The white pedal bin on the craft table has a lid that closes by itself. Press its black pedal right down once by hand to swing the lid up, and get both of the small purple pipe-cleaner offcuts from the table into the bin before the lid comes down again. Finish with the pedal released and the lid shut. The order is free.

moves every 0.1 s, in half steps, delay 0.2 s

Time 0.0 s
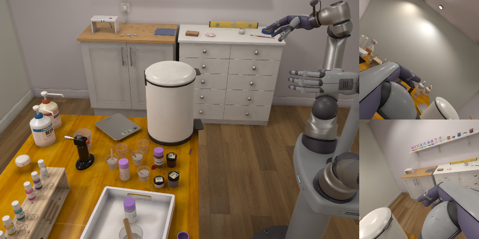C534 R603611583420559490487500599105t516488636i528615637m505616638r482616634 L604612484455526585589508545106t517512636i528385637m506384638r482384634

hold
Rt508504502i500504499m500501500
Rt541529501i502517492m500512499r500505499
Rt563562485i503527485m500527494r498516494
Rt553588463i504536472m500541482r497526488
Rt509593449i503525478m500538477r496535478
Rt482564462m500520486r497526480
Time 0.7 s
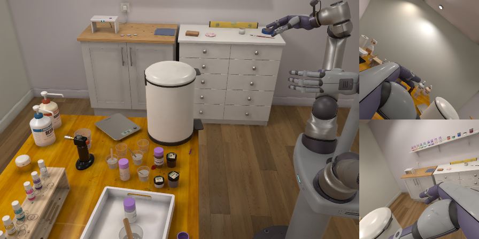C534 R603611583420559490487500599089t573531630i531637626m505637634r481627630 L604612484455526585589508545106t517512636i528385637m505384638r482384634

Ri500504496m500508492r499510491
Rt488509496i500497503m500503497r500501499
Rt495493506i497472523m500484512r501491508
Rt491477513i493436533m500422526r505445524
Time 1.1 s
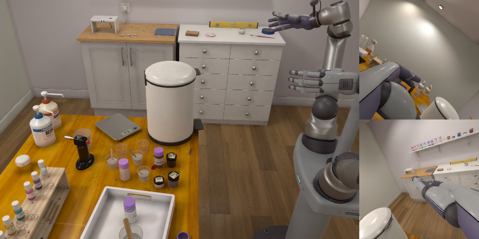C534 R603611583420559490487500599035t569609585i533657608m506665616r478657611 L604612484455526585589508545106t517512636i528385637m506384638r482384634

Rt481461511i491413523m500388501r509397506
Rt469453500i493430506m500400467r509395469
Rt471462494i496460496m500448461r505435454
Rt482478494i499487497
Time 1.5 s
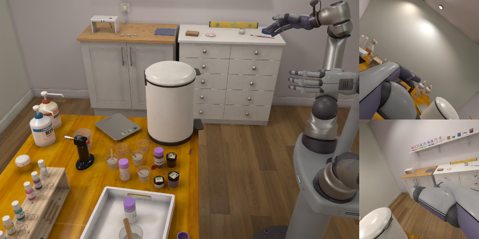C534 R603611583420559490487500599000t549581597i525579642m506569633r486573631 L604612484455526585589507545106t517512636i528385637m506384638r482384634

Rt491492496i500496499m500495492r500495488
Rt496496497i500495499r500498496
Rt497497497m500499498r500499498 Lm500501500
Rt498498498 Lm500519500r501510502
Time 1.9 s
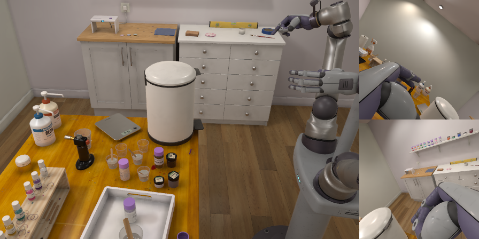C534 R603611583420559490487500599000t526551591i523555638m505537600r489531590 L604612484455526585589507545106t517512636i528385637m505384638r482384634

Lm500542495r504541499
Lm500563476r506569479
Li500501500m500557461r505567459
Lm500534468r503539464
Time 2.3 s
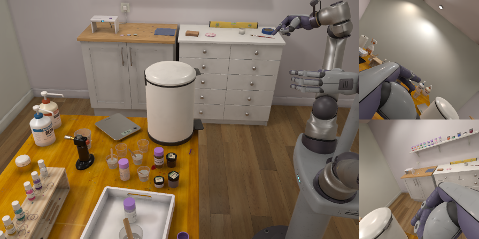C534 R603611583420559490487500599000t524549588i522552637m506536599r489531588 L604612484455526585589507545100t517512636i528385637m505406638r484400636

hold
Lm500503495r500505490
Li500501500r500503492
R496500498502498499500 Lt500494501i499509501
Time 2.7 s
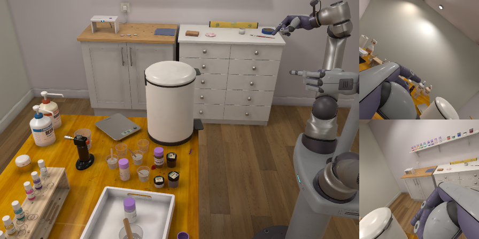C534 R603611583420559490487500599000t524549588i522552637m506536599r489531588 L604612484455526585589507545071t517512636i528386637m506463600r489467596

R490502495503494498500 L499502503497500499500t500489501i499514501
R477504488506488494500 L500504504495498499500t500487501i499514501r500500499
R465504481511482491500 L501504506495498499500t500488500i499512497
R452506475514476489500 L498506508493498500500t500490498i499511490
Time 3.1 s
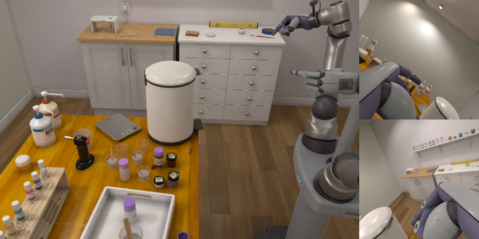C534 R601611582421561488484498599000t524549588i522552637m505536599r489531588 L604612484455528585589508545057t517504637i527398638m506463599r489470589

R444508473517472490500 L497510511490498499500t500490492i499511481
R439510472517468490500 L498514515487498498500t500488483i499511480
R440510471517468490500 L498514515485496498500t500488482i499511486
R439512472517468490500 L497516518482496497500t500490486i499511494
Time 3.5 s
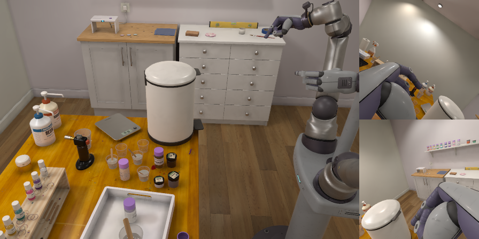C534 R592613577428568483468490594000t524549588i522552637m506536599r489531588 L604614486454532583589510546037t517491634i526412628m505463599r489469588

R439512472517466490500 L494518520481496495500t500491492i499509498
R437514473516466492500 L493520523481496495500t500490496
R435514474516466495500 L492518521482496497500t500496498i500504500
R435516474516466495500 L491518520480496498500t500497499
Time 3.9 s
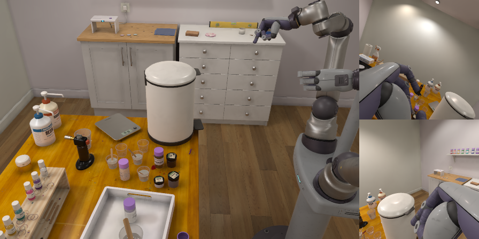C534 R579615571440576476445482582000t524549588i522552637m505536599r489531588 L603618490453544576587513547015t517476615i525426614m505463599r489469588

R438518474516464495500 L491520520480496498500t500498499
R435522474514464496500 L487522522482496497500t500501500
R433524475512464497500 L487520522482498497500t500497499i499505498m500501497r500501497
R431528474513464499500 L486522523479498496500t500498500i500501500m500500499r500500499
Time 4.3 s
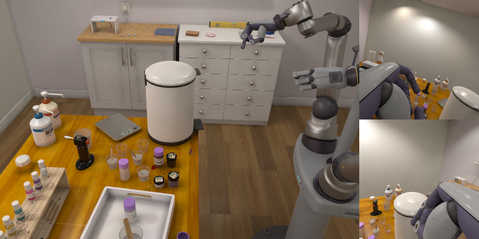C534 R564620564452583472423476559000t524549588i522552637m506536599r489531588 L600624495451557566586519547007t517469613i525430614m506463599r489469588

R433530475513464502500 L483522522482498497500t500497499i500502499m500500499r500500499
R431534474511462503500 L480524521482498497500t500500501i500497501m500500502r500499501
R430540472509462504500 L477526521480498498500
R430548472509464506500 L476526522480498498500m500500501r500500501
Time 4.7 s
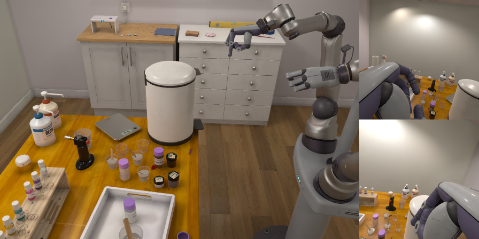C534 R551625559460586469411472537000t524549588i522552637m505536599r489531588 L597628499452566558586523546003t517468612i525432614m505464597r489470587

R426556470510464508500 L473528521480500498500
R425562468508466509500 L470528520480500498500
R424570467507468512500 L466530521480500498500
R427578467507472515500 L461534521483502499500
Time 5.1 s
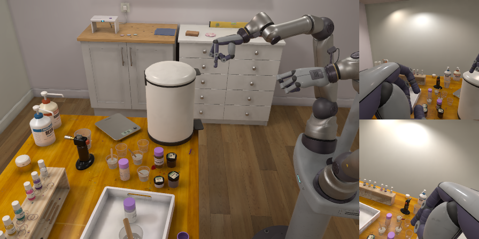C534 R535636553466588465406467509000t524549588i522552637m505536599r489531588 L592635503453575546586528543005t517468613i525430614m505464599r489469588

R434578468507476515500 L460534519483502499500
R438582467507482515500 L459534518484502500500
R441586468506486513500 L457532514484504500500
R443590467506490513500 L456532512486504499500
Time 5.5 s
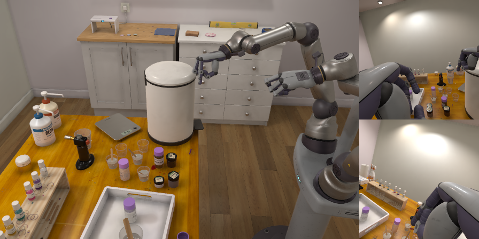C534 R519652545466586463410459487000t524549588i522552637m506536599r489531588 L584642507454582535587532537005t517468613i525430614m505464599r489469588

R445590470507494512500 L456532512487504501500
R447592474509498511500 L454532509488506503500
R446594481508502509500 L454532509489506502500
R448596487507506508500 L454532509489506502500
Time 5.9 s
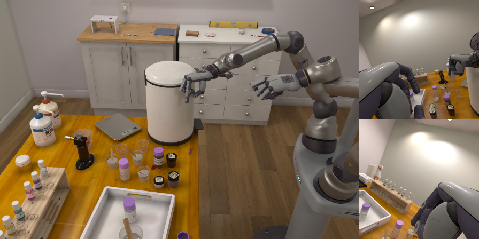C534 R505674538460585465416451477000t524549588i522552637m505536599r489531588 L573651510455586526588537530005t517468613i525430614m506464599r489469588

R450594495509510506500 L455530506489508502500
R453590500510512505500 L458528504491508501500
R462576502509514504500 L464524503494506501500
R465572507508516502500 L465522505494504501500
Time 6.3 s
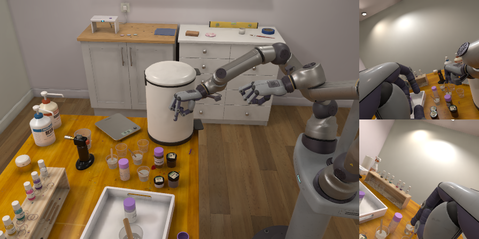C534 R495692536455585471417448478000t524549588i522552637m506536599r489531588 L564657511456587521589539523005t517468613i525430614m506464599r489469588

R461578512512520500500 L463524504491506501500
R458590519513526499500 L460526503491508501500
R456594520514526496500 L462524499494506501500
R458592523514524496500 L468522501494506501500
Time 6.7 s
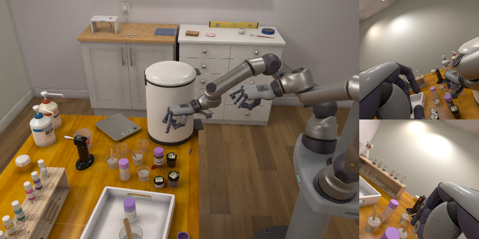C534 R484712539450585486416448486000t524549588i522552637m505536599r489531588 L554663512457589517590541515005t517468613i525430614m505464599r489469588

R465586523511522496500 L473518502
R474570518510518497500 L479514501496504500500
R482550513508512498500 L486510499
R491532508505508497500 L491506501
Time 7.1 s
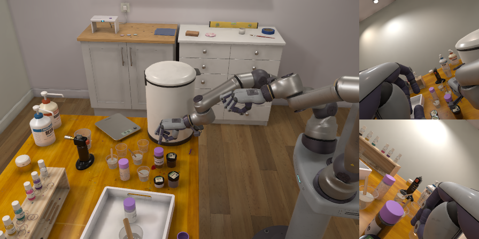C534 R477730544452588501413452496000t524549588i522552637m506536599r489531588 L548667512457589516590542510005t517468613i525430614m506464599r489469588

R496514505 L496502500
R498504501
hold
hold
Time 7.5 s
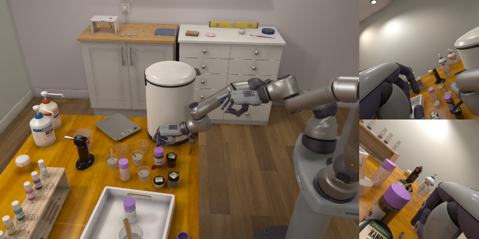C534 R475738546454588508411454500000t524549588i522552637m505536599r489531588 L546669512457589515590542509005t517468613i525430614m506464599r489469588

R496506505
R490514511
R484526519
R481534523503500501500
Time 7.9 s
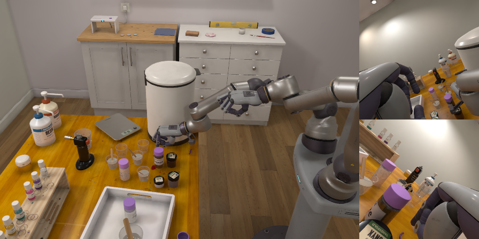C534 R475738547454588508411454500000t524549588i522552637m506536599r489531588 L546669512457589515590542509005t517468613i525430614m506464599r489469588

R484534524
R488530514
R492524510
R496518505
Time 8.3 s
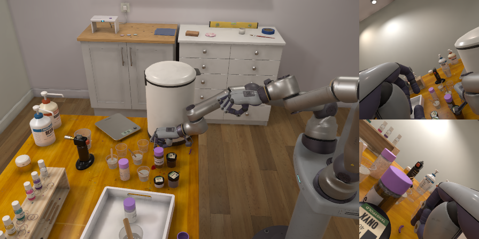C534 R471746552454588509411454499000t524549588i522552637m505536599r489531588 L546669512457589515590542509005t517468613i525430614m506464599r489469588

R498514501
R498512501
hold
R500502500
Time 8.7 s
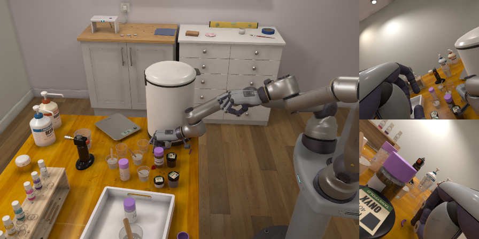C534 R470750552454588509411454499000t524549588i522552637m506536599r489531588 L546669512457589515590542509005t517468613i525430614m506464599r489469588

hold
hold
R501502497
R501504497
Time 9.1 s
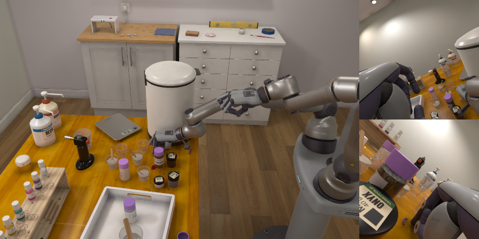C534 R470750553454588509411454500000t524549588i522552637m506536599r489531588 L546669512457589515590542509005t517468613i525430614m506464599r489469588

R499504498
hold
hold
R501502497i500501500
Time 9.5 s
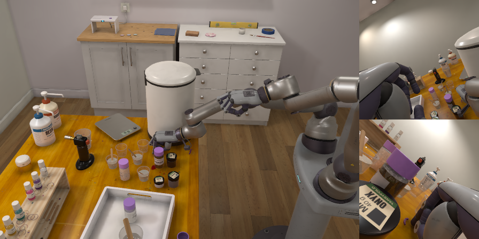C534 R470750552454588509411454500000t524549588i522551637m505536599r489531588 L546669512457589515590542509005t517468613i525430614m506464599r489469588

R500502496
R498502492499498498500
R495502491
R495500491499498498500
R496500489
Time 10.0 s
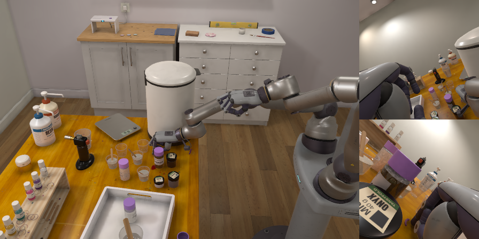C534 R470750551454588508411454499000t524549588i522552637m505536599r489531588 L546669512457589515590542509005t517468613i525430614m506464599r489469588

R497500490499498498500
R498500489499496498500
R499500491
R503500489500498500500
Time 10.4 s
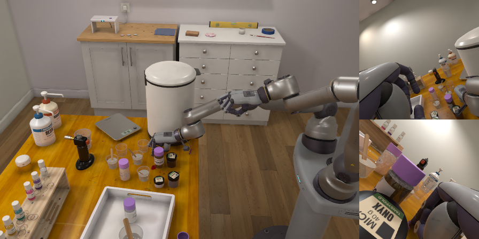C534 R469750549455589507411455498000t524549588i522552637m506536599r489531588 L546669512457589515590542509005t517468613i525430614m506464599r489469588

R504502488499498498500
R504500491499496498500
R506500494i500499500
R509500495499498498500
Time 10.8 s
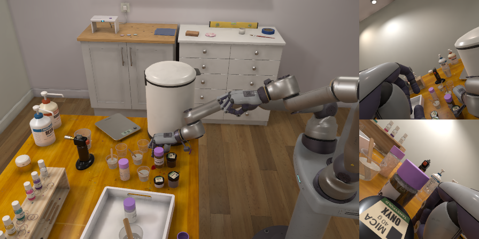C534 R469751547456589506410456497000t524549588i522552637m506536599r489531588 L546669512457589515590542509005t517468613i525430614m505464599r489469588

hold
hold
hold
hold
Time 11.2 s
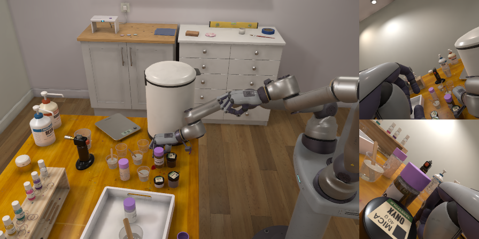C534 R471750546457590505410457495000t524549588i522552637m505536599r489531588 L546669512457589515590542509005t517468613i525430614m505464599r489469588

hold
R506502499500498500500i500498499
R512502497498496501500
R517502497497496499500
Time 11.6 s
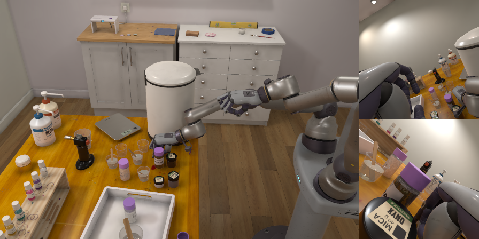C534 R471750546457590505410457495000t524549588i522552637m506536599r489531588 L546669512457589515590542509005t517468613i525430614m505464599r489469588

R521504499497494499500i500499500
R526504501i500501500
R529504501497496499500i500499500
R531502505500500500500i500495498
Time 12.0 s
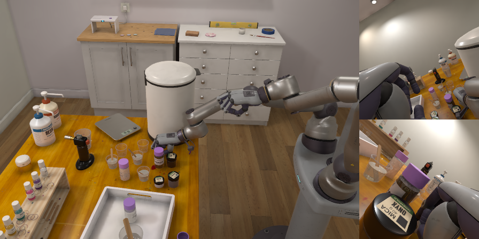C534 R474751545456590502410456493000t524549588i523553637m506536599r489531588 L546669512457589515590542509005t517468613i525430614m505464599r489469588

R535502507
R537502508503504501500i500495498
R540502508i500495498
R542504507503504501500
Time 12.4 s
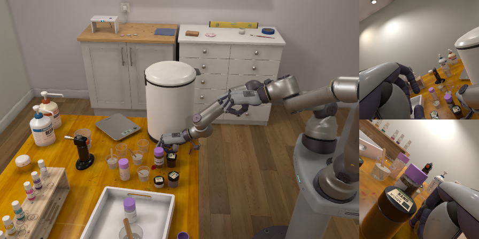C534 R481750546455589501411456492000t524549588i522552637m505536599r489531588 L546669512457589515590542509005t517468613i525430614m506464599r489469588

R543502509503504501500i500496499
R544502506502504499500i500496499
R545504505502504499500
R543504502501504502500i500499500
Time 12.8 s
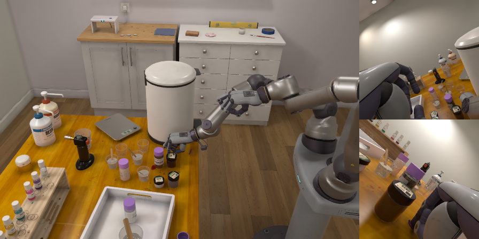C534 R490750547454589503411455494000t524549588i522550636m505536599r489531588 L546669512457589515590542509005t517468613i525430614m505464599r489469588

R545502501500506500500
R544502499i500500499
R543502497500504500500
R541502494501506502500i500499500
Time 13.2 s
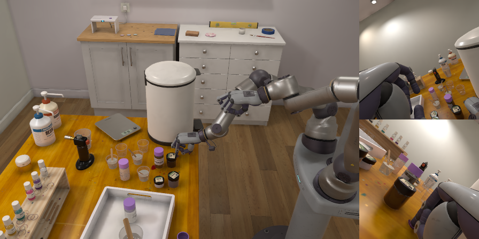C534 R498750548454589504411454497000t524549588i522550637m506536599r489531588 L546669512457589515590542509005t517468613i525430614m506464599r489469588

R543502493i500499500
R536502494500504500500
R529502494i500499500
R516502495i500499500
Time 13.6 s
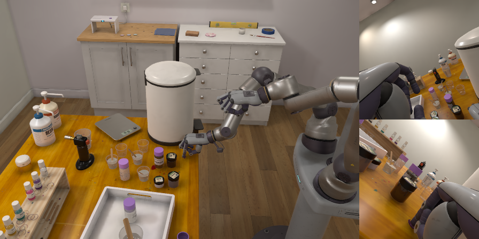C534 R507750547453588505412453499000t524549588i522551637m505536599r489531588 L546669512457589515590542509005t517468613i525430614m506464599r489469588

hold
Ri500499500
hold
hold
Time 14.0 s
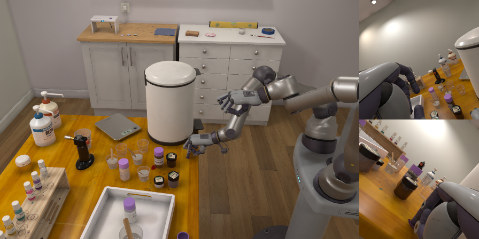C534 R511751546453588505412453500000t524549588i522552637m506536599r489531588 L546669512457589515590542509005t517468613i525430614m506464599r489469588

R500492500500502500500
R499480503
R502462511500504500500
R511448522498506501500i500501500 L498502501
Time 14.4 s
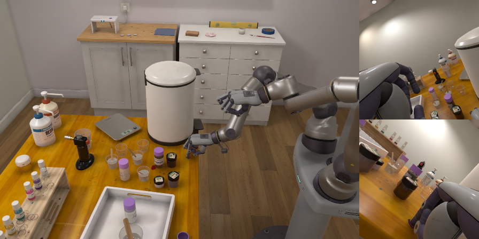C534 R511750546453588506412453501000t524549588i522552637m506536599r489531588 L546669512457589515590542509005t517468613i525430614m505464599r489469588

R525440538499506503500 L495506508
R539440556499506503500 L487512517502500499500
R545450571498508501500 L476524531503500498500
R548460579498508501500 L464540545502498496500
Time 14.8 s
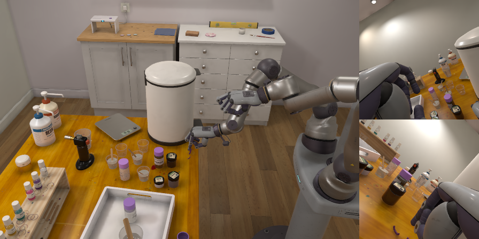C534 R514740551452588507412452504000t524549588i522552637m505536599r489531588 L545670512457589515590542509005t517468613i525430614m505464599r489469588

R547472586497508502500 L455554557502496496500
R542480589497508502500 L454560563504496495500
R538486594499510503500 L450568565502496492500
R532490593499510503500 L453570558501496490500
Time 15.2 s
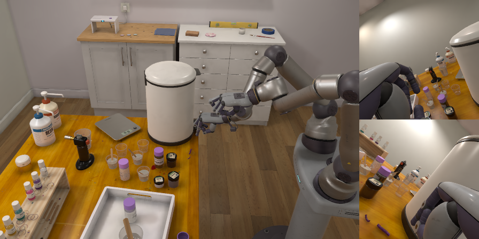C534 R524731567451587508414451510000t524549588i522552637m505536599r489531588 L538678522459590516591539511005t517468613i525430614m506464599r489469588

R523496596498508501500 L455578557500498488500
R517498595498508501500 L459580555497498488500
R511502587499508503500 L463586551495498484500
R506502571499506503500 L469588545493500481500
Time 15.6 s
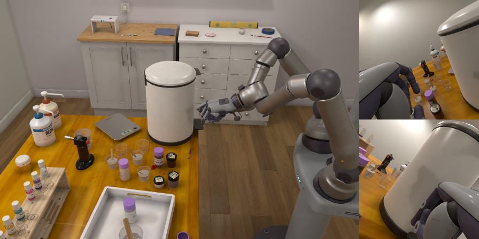C534 R531728588450586510415450516000t524549588i522552637m506536599r489531588 L528694535466593516594532513005t517468613i525430614m506464599r489469588

R499504549498504501500 L470592539492500479500
R498502532 L473596537491500477500
R498502513500502500500 L479600531490502476500
L485596525488504477500
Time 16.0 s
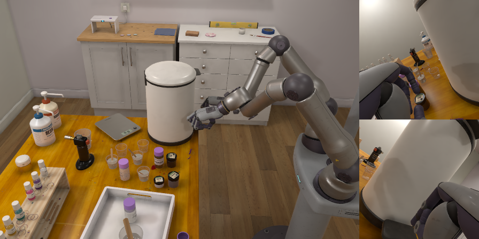C534 R533729604450586511417449521000t524549588i522552637m505536599r489531588 L521713545480597511597519513005t517468613i525430614m505464599r489469588

L488588519489502478500
R500500500 L492574514491502482500
L495554510494502487500
L497532507498502492500
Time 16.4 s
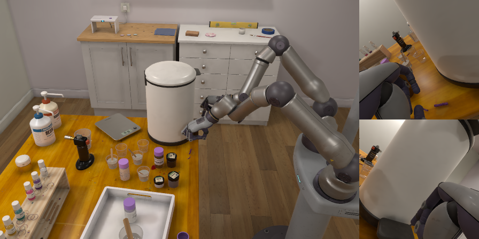C534 R533729606450586511417449521000t524549588i522552637m506536599r489531588 L518735550498600503599501511005t517468613i525430614m506464599r489469588

L499514503
hold
hold
hold
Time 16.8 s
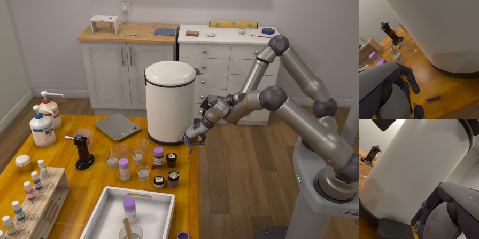C534 R533729606450586511417449521000t524549588i522552637m505536599r489531588 L518743552505600501599495509005t517468613i525430614m505464599r489469588

R495510499 L497502502
R489522497 L494506506
R486536497 L491516508
R486546497 L490524511
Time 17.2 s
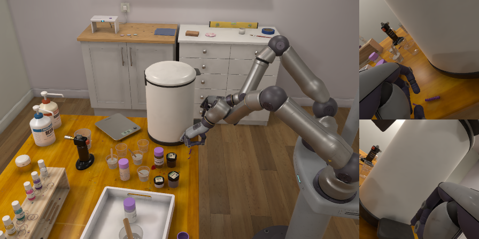C534 R532729605450586511417449521000t524549588i522552637m506536599r489531588 L518743552505600501599495509005t517468613i525430614m505464599r489469588

R489542497 L487532510
R496534498 L489536509
R500530500 L492534507
R500530500 L496528505
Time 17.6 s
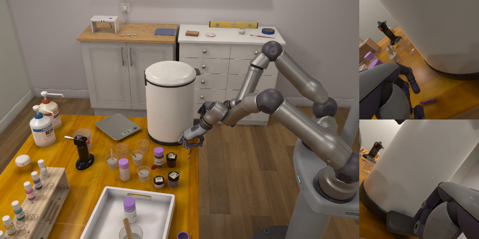C534 R529739605450586511417449521000t524549588i522552637m505536599r489531588 L515749554505600501599495509005t517468613i525430614m505464599r489469588

R502542499 L497522502
R502550499 L498520501
R500552500 L498514501
R500548500 L498510501
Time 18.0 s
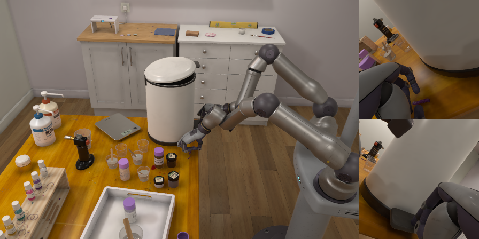C534 R529742605448585511418447521000t524549588i522552637m505536599r489531588 L515755555505600501599495509005t517468613i525430614m505464599r489469588

R500538500
L500504500
hold
Ri500499500
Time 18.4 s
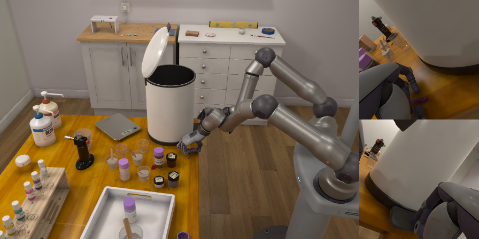C534 R529747605448585511418447521000t524549588i522553637m506536599r489531588 L514757555505600501599495509005t517468613i525430614m506464599r489469588

hold
hold
L500506500
L500508500
L500508500i500500501
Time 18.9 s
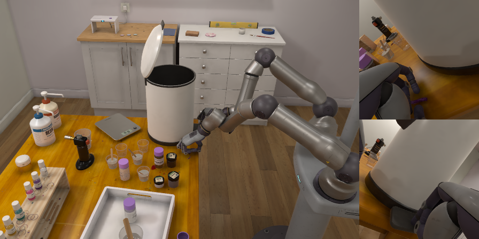C534 R529747605448585511418447521000t524549588i522552637m505536599r489531588 L514757555505600501599495509005t517468613i525430614m505464599r489469588

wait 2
Lt500497499i500502501
Lt500495499i500504501
Ri500499499
Lt500497500i500504501
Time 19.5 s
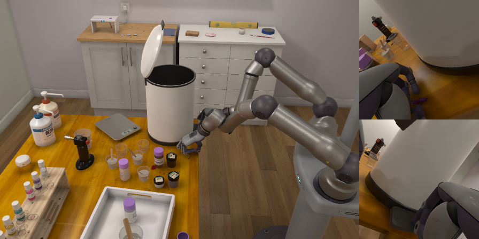C534 R529747605448585511418447521000t524549588i522552637m505536599r489531588 L514757555505600501599495509001t517466613i525433613m506464599r489469588

Ri500498499 Li500503501
Ri500497499 Lt500498500i500503501
Lt500497500i500503502
Ri500497499 Lt500497500i500503502
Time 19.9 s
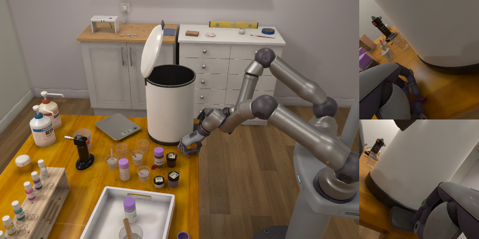C534 R529747605448585511418447521000t524549588i522552637m506536599r489531588 L514757555505600501599495509000t517462613i524438613m505464599r489469588

Ri500496499 Lt500496500i500503501
Ri500495498 Li500504501
Ri500496499 Lt500497500i500501501
Ri500497499 Lt500499499i500501500m500500499r500500499
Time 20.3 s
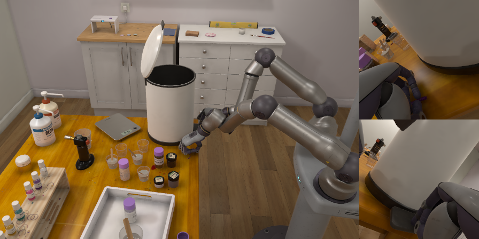C534 R529747605448585511418447521000t524549588i522552637m505536599r489531588 L514757555505600501599495509000t517459613i524442613m505464599r489469588

Lt501496497i500503498m500502495r500501495
Lt501494495i500505496
Ri500498499 Lt501494496m500502495r500501495
L500504500t501493496i499506497m500502495r500501495
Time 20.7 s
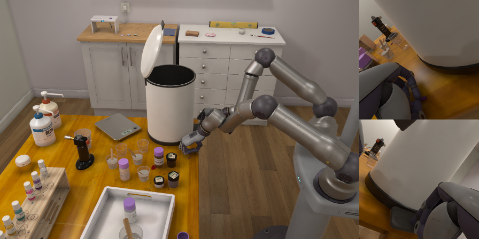C534 R529747605448585511418447521000t524549588i522552637m505536599r489531588 L514758555505600501599495509000t517458613i524443612m506465596r489470585

Lm500502495r500501495
Lm500502495r500501495
Lm500501495r500501495
Lm500501495r500501495
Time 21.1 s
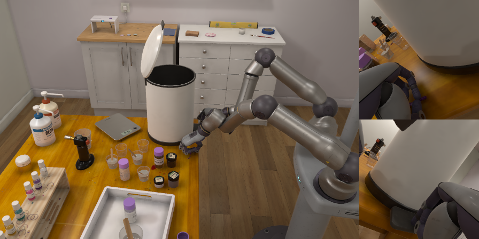C534 R529747605448585511418447521000t524549588i522552637m505536599r489531588 L514758555505600501599495509000t517458613i524444612m505467589r489471579

L500496500m500501495r500500495
L500488500m500501495r500500496
L500480500
L501474497t501492495m500499497
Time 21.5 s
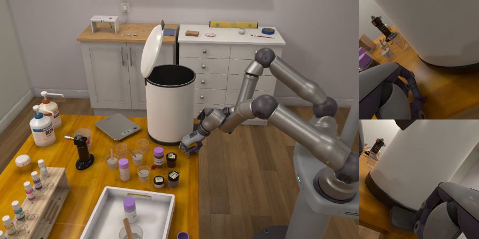C534 R529747605448585511418447521000t524549588i522552637m506536599r489531588 L514756555505600501599495509000t517458613i524444612m506469582r489472572

L501470497
L501470497
L502482499
hold
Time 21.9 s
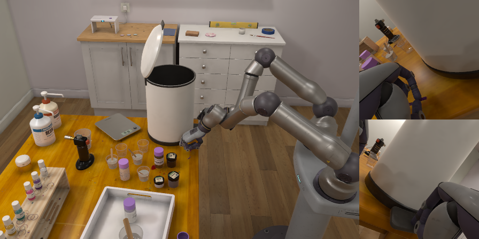C534 R529747605448585511418447521000t524549588i522552637m505536599r489531588 L515750554505600501599495509000t517458613i524444612m505468579r489472571

hold
hold
L496490500
L490476499501502502500
L485454498503506505500
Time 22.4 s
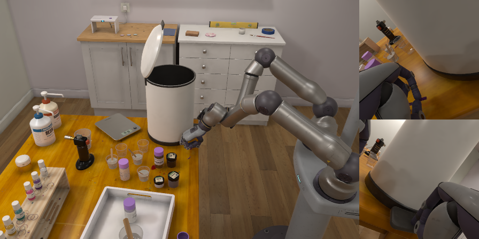C534 R529747605448585511418447521000t524549588i522552637m506536599r489531588 L515749554505600501599495509000t517458613i524444612m506468579r489472571

L479436496503508510500
L474418495504510511500
L471406494506512510500
L471400494507514512500
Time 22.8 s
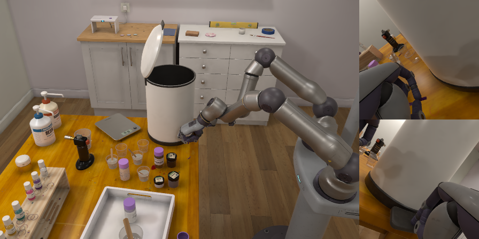C534 R529747605448585511418447521000t524549588i522552637m506536599r489531588 L510735554499600503600501504000t517458613i524444612m506468579r489472571

L473398493506514513500
L474400492506514513500
L476398491507514515500
L476396491507516515500
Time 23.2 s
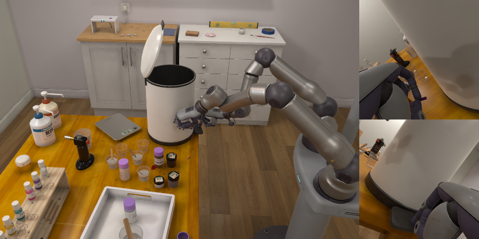C534 R529747605448585511418447521000t524549588i522552637m506536599r489531588 L504716552491599508599509495000t517458613i524444612m506468579r489472571

L478398495507516515500
L479398496505516516500
L482400501505518516500
L483400510506520517500
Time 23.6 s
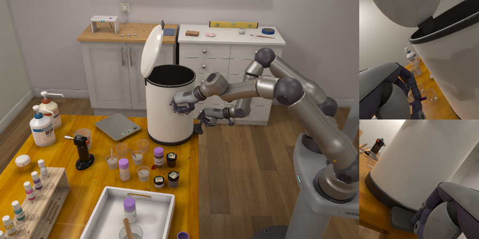C534 R529747605448585511418447521000t524549588i522552637m505536599r489531588 L498690551480597514596522482000t517458613i524444612m506468579r489472571

L484402524507520519500
L486410543505522520500
L488418561506522522500
Ri500497499 L491438578505520520500
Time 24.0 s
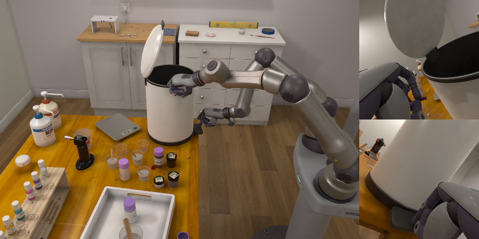C534 R529747605448585511418447521000t524549588i522552637m505536599r489531588 L495669556470593522588536469000t517458613i524444612m505468579r489472571

L494456590504520519500i499504498m500500499r500500499
L495480601503518517500
L495502601502514515500
L496526586499512510500
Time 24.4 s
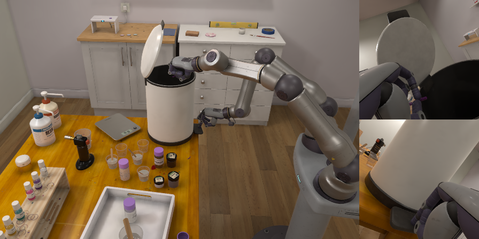C534 R529747605448585511418447521000t524549588i522552637m505536599r489531588 L493658573462588530578548459000t517458613i524444613m505468579r489472570

L494538567500508507500
L494532544500506504500
L497522525
L497512511
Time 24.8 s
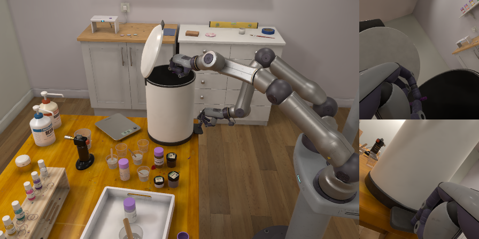C534 R529747605448585511418447521000t524549588i522552637m505536599r489531588 L493665590459585533570553453000t517458613i524444613m506468578r489472570

L498504504
Ri500498499
hold
Lt501494496i500503498
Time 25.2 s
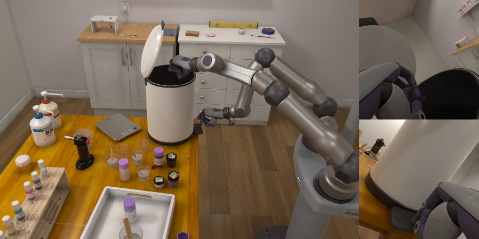C534 R529747605448585511418447521000t524549588i522552637m506536599r489531588 L492666592458585533570553452000t517458613i524444613m505468578r489472570

Lt500498499i500501500
Lt500501500i500499500
Lt500502500i500498500
Lt500502501i500498500
Lt500503500i500497500
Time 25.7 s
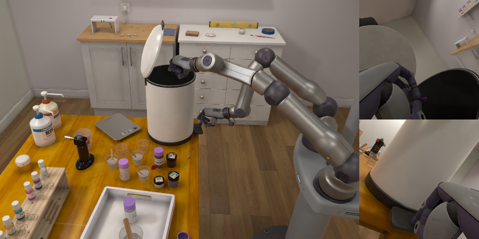C534 R529747605448585511418447521000t524549588i522552637m506536599r489531588 L492666592458585533570553452000t517459613i524443613m506468578r489472570

Lt500507500i501491501m500499509r500500508
Lt500508499i501489501m500498510r500499512
Lt501505500m500498510r500499512
Lm500497510r500498509
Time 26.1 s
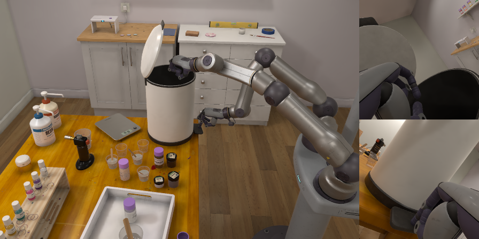C534 R529747605448585511418447521000t524549588i522552637m506536599r489531588 L492666592458585533570553452000t517465613i524436614m506468583r489472575

L499500498m500497509r500498506
L500494493502498499500i500499500m500498507
L500484484502494499500r500499502
L498470466501490497500t499500499
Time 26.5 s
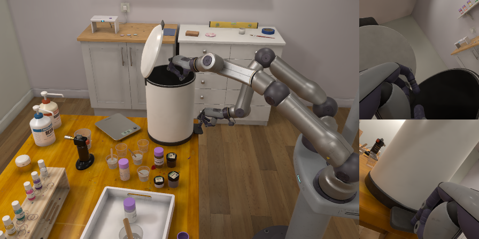C534 R529747605448585511418447521000t524549588i522552637m505536599r489531588 L492666592459585533570553452004t518468613i525430614m506465595r489470586

L500462449502486496500
Ri500499499 L502468426503480493500
L505486408503476489500
L508516404501478486500m500500501
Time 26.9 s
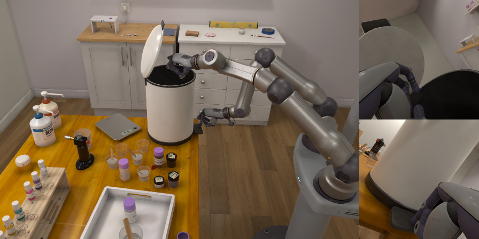C534 R529747605448585511418447521000t524549588i522552637m506536599r489531588 L492660585458585531574552458005t517468613i525430614m505464598r489469588

L510540408498480485500
L514560422496482486500
L516574430495482484500
L517586443497486483500
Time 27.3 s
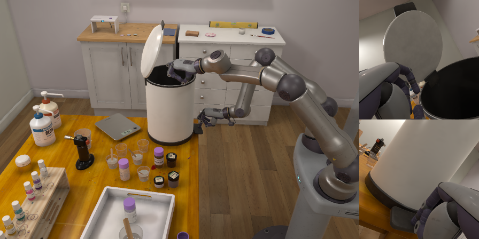C534 R529747605448585511418447521000t524549588i522552637m506536599r489531588 L494664562461589524585544473005t517468612i525430614m506464599r489469588

L516592457495488484500
L518596468494488483500
L518600475494490483500
L518602480492492484500
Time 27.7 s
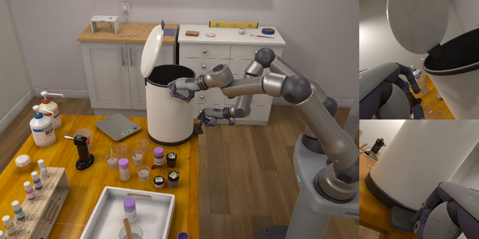C534 R529747605448585511418447521000t524549588i522552637m506536599r489531588 L498682551469594517592534482005t517468612i525430614m506464599r489469588

L518600484492492484500
L521602488492494484500
L522602489492494484500
L522600489494494483500
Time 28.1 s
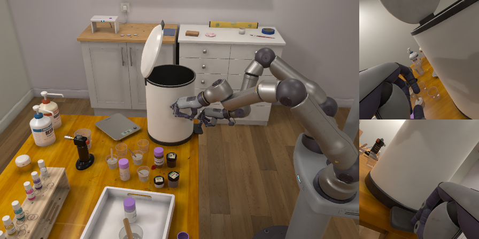C534 R529747605448585511418447521000t524549588i522552637m505536599r489531588 L503705546480597511597521486005t517468612i525430614m506464599r489469588

L524600490492494484500
L526600489491496482500
L524598490491496482500
L522584489493496485500
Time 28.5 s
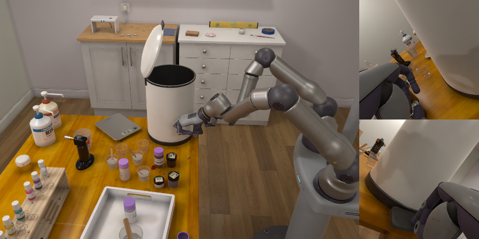C534 R529747605448585511418447521000t524549588i522552637m506536599r489531588 L508724544491599506599510489005t517468612i525430614m506464599r489469588

L521572492494496487500
L515550493497498490500
L510532497497500495500
L503514498
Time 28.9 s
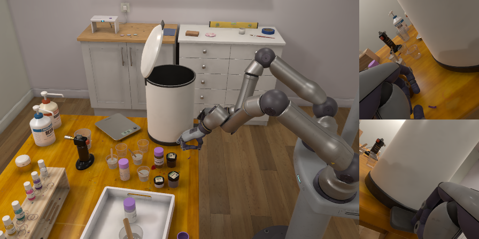C534 R529747605448585511418447521000t524549588i522552637m505536599r489531588 L514743541503600501600497492005t517468612i525430614m505464599r489469588

hold
hold
hold
L495506503
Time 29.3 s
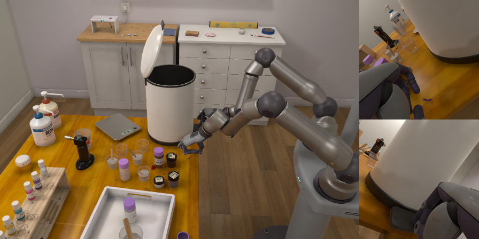C534 R529747605448585511418447521000t524549588i522552637m505536599r489531588 L515747541505600500600495492005t517468612i525430614m506464599r489469588

L491514505
Ri500498499 L489530504
L487538506
L490538506
Ri500496499 L495530503
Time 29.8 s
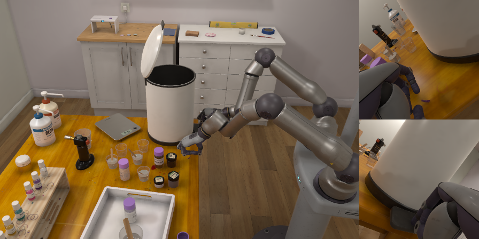C534 R529747605448585511418447521000t524549588i522552637m505536599r489531588 L513752541505600499600495492005t517468612i525430614m506464599r489469588

Ri500497499 L497522499
Ri500496499 L498516501
Ri500498499
Li500499502
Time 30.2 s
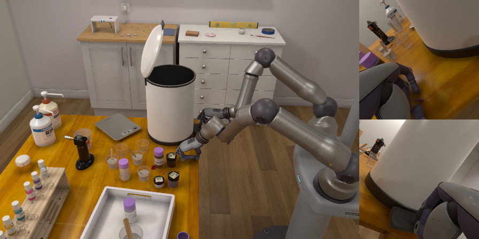C534 R529747605448585511418447521000t524549588i522552637m506536599r489531588 L512757542505600500600495492004t517468612i525431613m505464599r489469588

L503508501i500498503
hold
Lt500498500i500500502
Lt501495500i500503502
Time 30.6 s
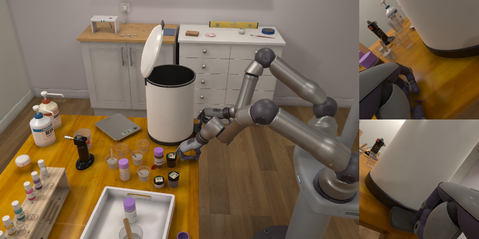C534 R529747605448585511418447521000t524549588i522552637m506536599r489531588 L512757542504600500600496492004t517468612i525432612m505464599r489469588

hold
Lt500496500i500503501
Li500503501
Lt500498500i500503502
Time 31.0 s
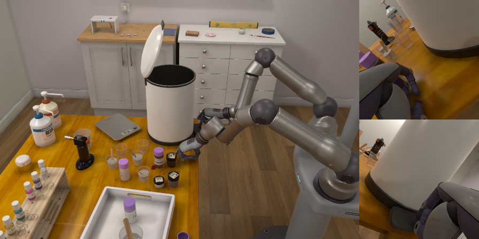C534 R529747605448585511418447521000t524549588i522552637m506536599r489531588 L512758542504600500600496492000t518463613i524435612m505464599r489469588

Lt500498500i500503502
Lt500497501i500503502
Lt500497501i500503502
Lt500496500i500503501
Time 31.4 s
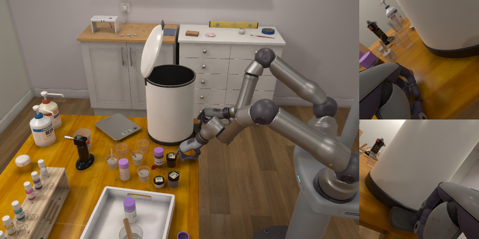C534 R529747605448585511418447521000t524549588i522552637m505536599r489531588 L512758542504600500600496492000t517460613i524440613m506464599r489469588

Li500503501
Li500499501
Lt500499499i500501500m500500499r500500499
Lt501496497i500503498m500502495r500501495
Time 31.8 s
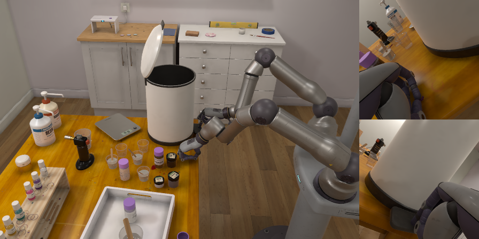C534 R529747605448585511418447521000t524549588i522552637m505536599r489531588 L512757542504600500600496492000t517458613i524444613m506464599r489469588

Lt501494496i500505496m500502495
Li500505497m500502495r500501495
Lt501493497i500506498m500502495r500501495
Lm500502495r500501495
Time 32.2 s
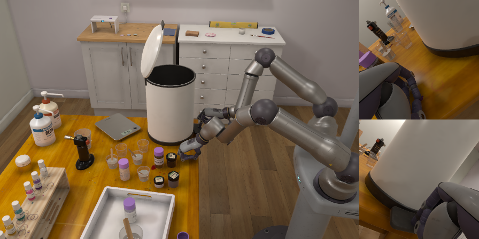C534 R529747605448585511418447521000t524549588i522552637m506536599r489531588 L512758542505600500600495492000t517458612i524444612m506466594r489470583

Lm500502495r500501495
L502506499t501493496m500501495r500501495
L502498499m500501495r500501495
L502490499m500501495r500500495
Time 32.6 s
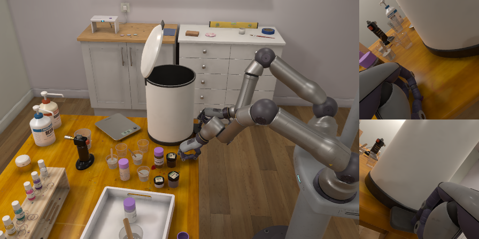C534 R529747605448585511418447521000t524549588i522552637m505536599r489531588 L512758542505600500600495492000t517458613i523445613m505468587r489472576

L500480500
L500474500m500500496r500500498
L501472497
L502472496
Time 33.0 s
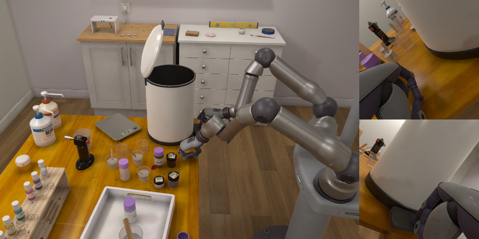C534 R529747605448585511418447521000t524549588i522552637m505536599r489531588 L512755542505600500600495492000t517458613i523445613m506469582r489472571

L501482497m500499498r500500499
L500492500
hold
hold
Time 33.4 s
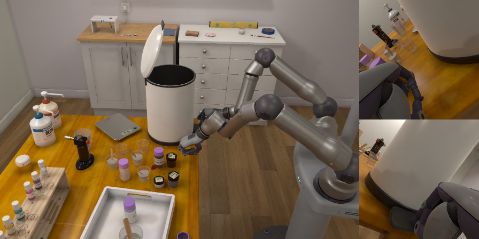C534 R529747605448585511418447521000t524549588i522552637m506536599r489531588 L513750541505600500600495492000t517458613i523445613m506468579r489472570

L497492502501498502500
L493478504502498503500
L487456510504500507500
L484436512506500513500
L480418514508498516500
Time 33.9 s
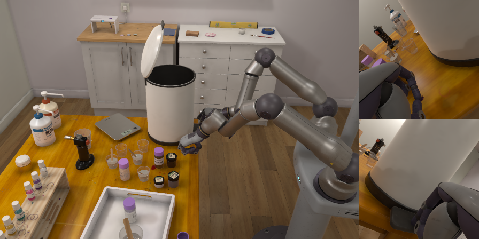C534 R529747605448585511418447521000t524549588i522552637m506536599r489531588 L512746542503600501600497493000t517458613i523445613m505468578r489472570

L480408517510498517500
Ri500499499 L480402517511500519500
L480402517510498520500
L482402516510498520500
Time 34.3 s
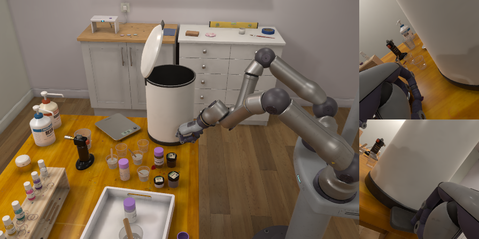C534 R529747605448585511418447521000t524549588i522552637m505536599r489531588 L507727546490599507599510494000t517458613i523445613m505468578r489472570

L483398518511500519500
L486402515512500516500
L487400517510500517500
L487400517509500515500
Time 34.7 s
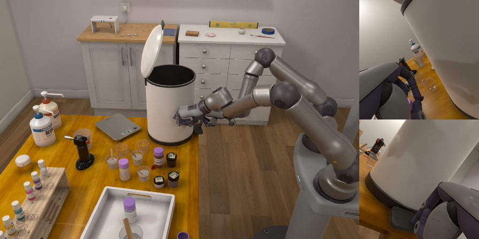C534 R529747605448585511418447521000t524549588i522552637m505536599r489531588 L502705549476596515597525496000t517458613i523445613m505468578r489472570

L489400521509500515500
L489402525511500514500
L489404532511502514500
L487410541511502514500
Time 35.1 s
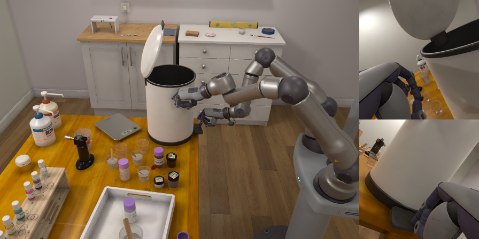C534 R529747605448585511418447521000t524549588i522552637m506536599r489531588 L500686553466592521594535498000t517458613i523445613m506468578r489472570

L485416553511502514500
L480430568510502513500
L475446578511502510500
L472486585509504506500
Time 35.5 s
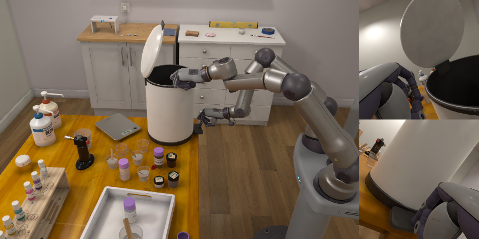C534 R529747605448585511418447521000t524549588i522552637m505536599r489531588 L497666562457586529590544500000t517458613i523445613m506468578r489472570

L471524583505504504500
Ri500498499 L471546571
L478550553
L486538534501500502500
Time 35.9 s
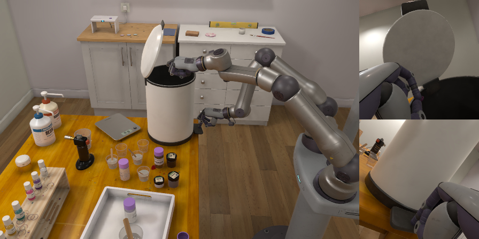C534 R529747605448585511418447521000t524549588i522552637m505536599r489531588 L491661580455582535588548501000t517458613i523445613m506468578r489472570

Ri500497498 L490526522
Ri500497499 L494512509
hold
hold
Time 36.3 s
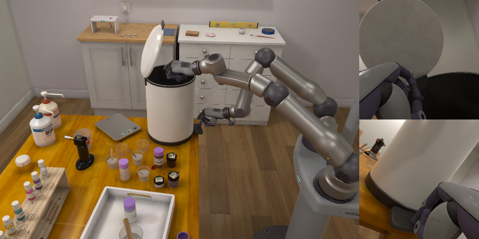C534 R529747605448585511418447521000t524549588i522552637m506536599r489531588 L488670588454582535587549501000t517458613i523445613m505468578r489472570

Ri500496498
Lt500494496i500503498
Lt500498499i500501499
Ri500496499 Lt500501500i500499500
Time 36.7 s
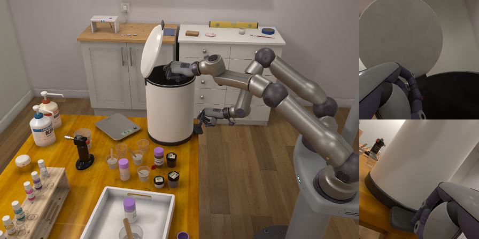C534 R529747605448585511418447521000t524549588i522552637m506536599r489531588 L488670588454581535587549501000t517458613i523445613m506468578r489472570

Ri500497499 Lt500502500i500499500
Ri500495498 Lt500502500i500498500
Ri500497499 Lt501506501i501492500m500499508r500500507
Lt500509501i501487501m500498513r500499510
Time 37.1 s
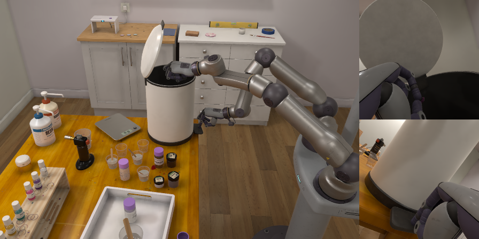C534 R529747605448585511418447521000t524549588i522552637m505536599r489531588 L488670588454581535587549501000t517459613i524444613m505468578r489472570

Li501489501m500498513r500499510
Lt500503500m500497510r500498510
Lt500500499m500498507r500498508
L500498500m500498505
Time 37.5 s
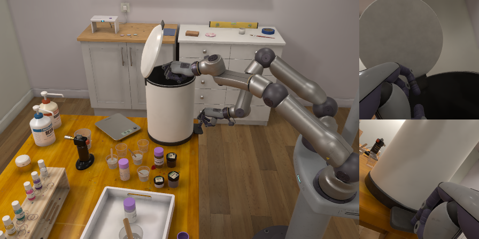C534 R529747605448585511418447521000t524549588i522552637m505536599r489531588 L488670588454581535587549501003t517468614i525431614m506466592r489471581

L502490496
L504478488501498502500
L510462473501496502500r500500501
L518450456503494501500
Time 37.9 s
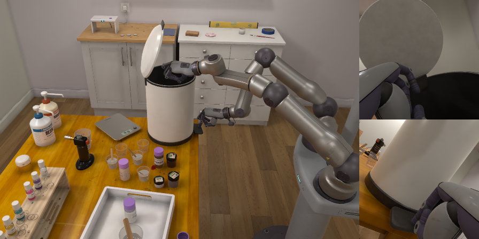C534 R529747605448585511418447521000t524549588i522552637m506536599r489531588 L488668588454581535587549501005t517468613i525430614m506464598r489470587

L528448434503492501500
L531458416500490500500
Ri500498499 L528472404499488498500
L524482397500488496500
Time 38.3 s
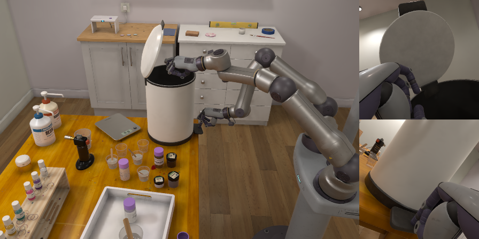C534 R529747605448585511418447521000t524549588i522551637m506536599r489531588 L492659579451580534586550505005t517468613i525430614m505464598r489470588

L518492405500490496500
L511494421500492496500
L505496443
L503498466499496498500
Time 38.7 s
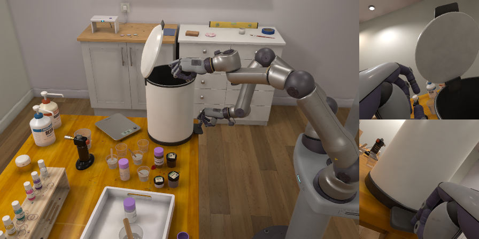C534 R529747605448585511418447521000t524549588i522552637m506536599r489531588 L497654558449581530586549513005t517468613i525430614m506464598r489470588

L501500486
L500502496
hold
hold
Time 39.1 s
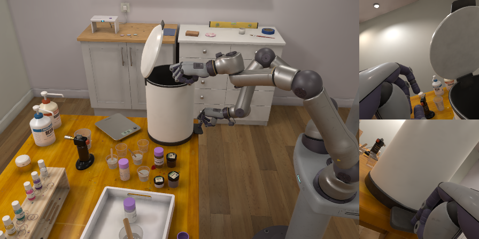C534 R529747605448585511418447521000t524549588i522552637m505536599r489531588 L498654549449581529586548515005t517468613i525430614m506464598r489470588

L499500503
hold
R503512501
R503504501
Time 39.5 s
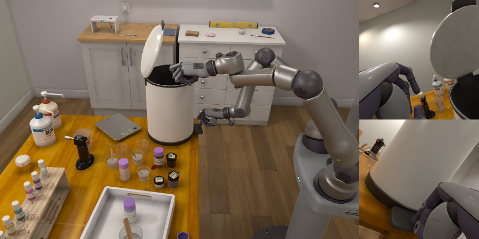C534 R529747605448585511418447521000t524549588i522552637m506536599r489531588 L498654549449581528586548515005t517468613i525430614m506464598r489470588

R503492501i500498499 L500500500
R502480499
R500470500
R500468500
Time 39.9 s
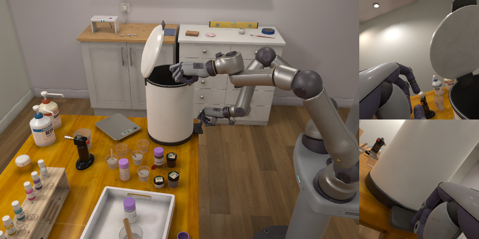C534 R529745605450586511417448521000t524549588i522551637m506536599r489531588 L498654549449581528586548515005t517468613i525430614m506464598r489470588

R502468499
R502466499i500501500
R507464500
R515458502
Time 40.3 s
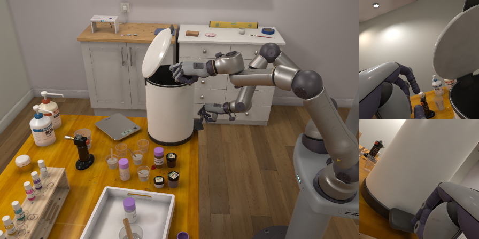C534 R529738605450586511417449521000t524549588i522551637m506536599r489531588 L498654549449581528586548515005t517468613i525430614m505464598r489470588

R521458504
R521468504
R514482503
hold
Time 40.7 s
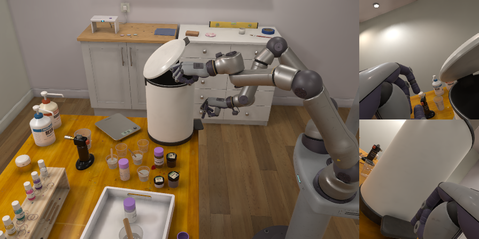C534 R533730605450586511417448521000t524549588i522551637m505536599r489531588 L498654549449581528586548515005t517468613i525430614m506464598r489470588

hold
hold
hold
hold
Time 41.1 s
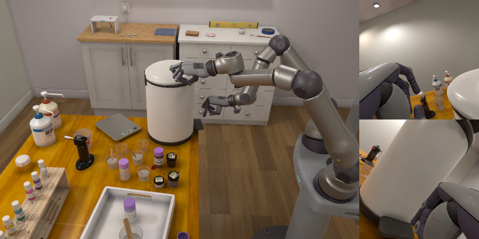C534 R534729605450586511417449521000t524549588i522551637m506536599r489531588 L498654549449581528586548515005t517468613i525430614m505464598r489470588

hold
hold
hold
hold
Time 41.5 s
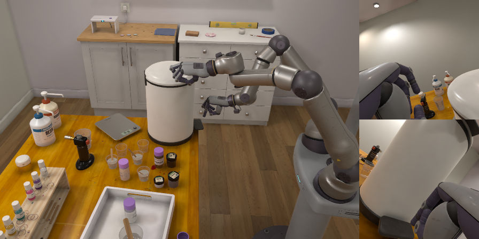C534 R534729605450586511417449521000t524549588i522551637m506536599r489531588 L498654549449581528586548515005t517468613i525430614m505464598r489470588

hold
hold
hold
hold
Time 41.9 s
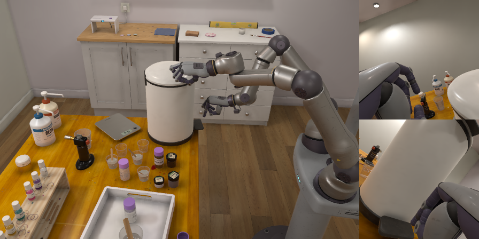C534 R534729605450586511417449521000t524549588i522551637m505536599r489531588 L498654549449581528586548515005t517468613i525430614m505464598r489470588

done
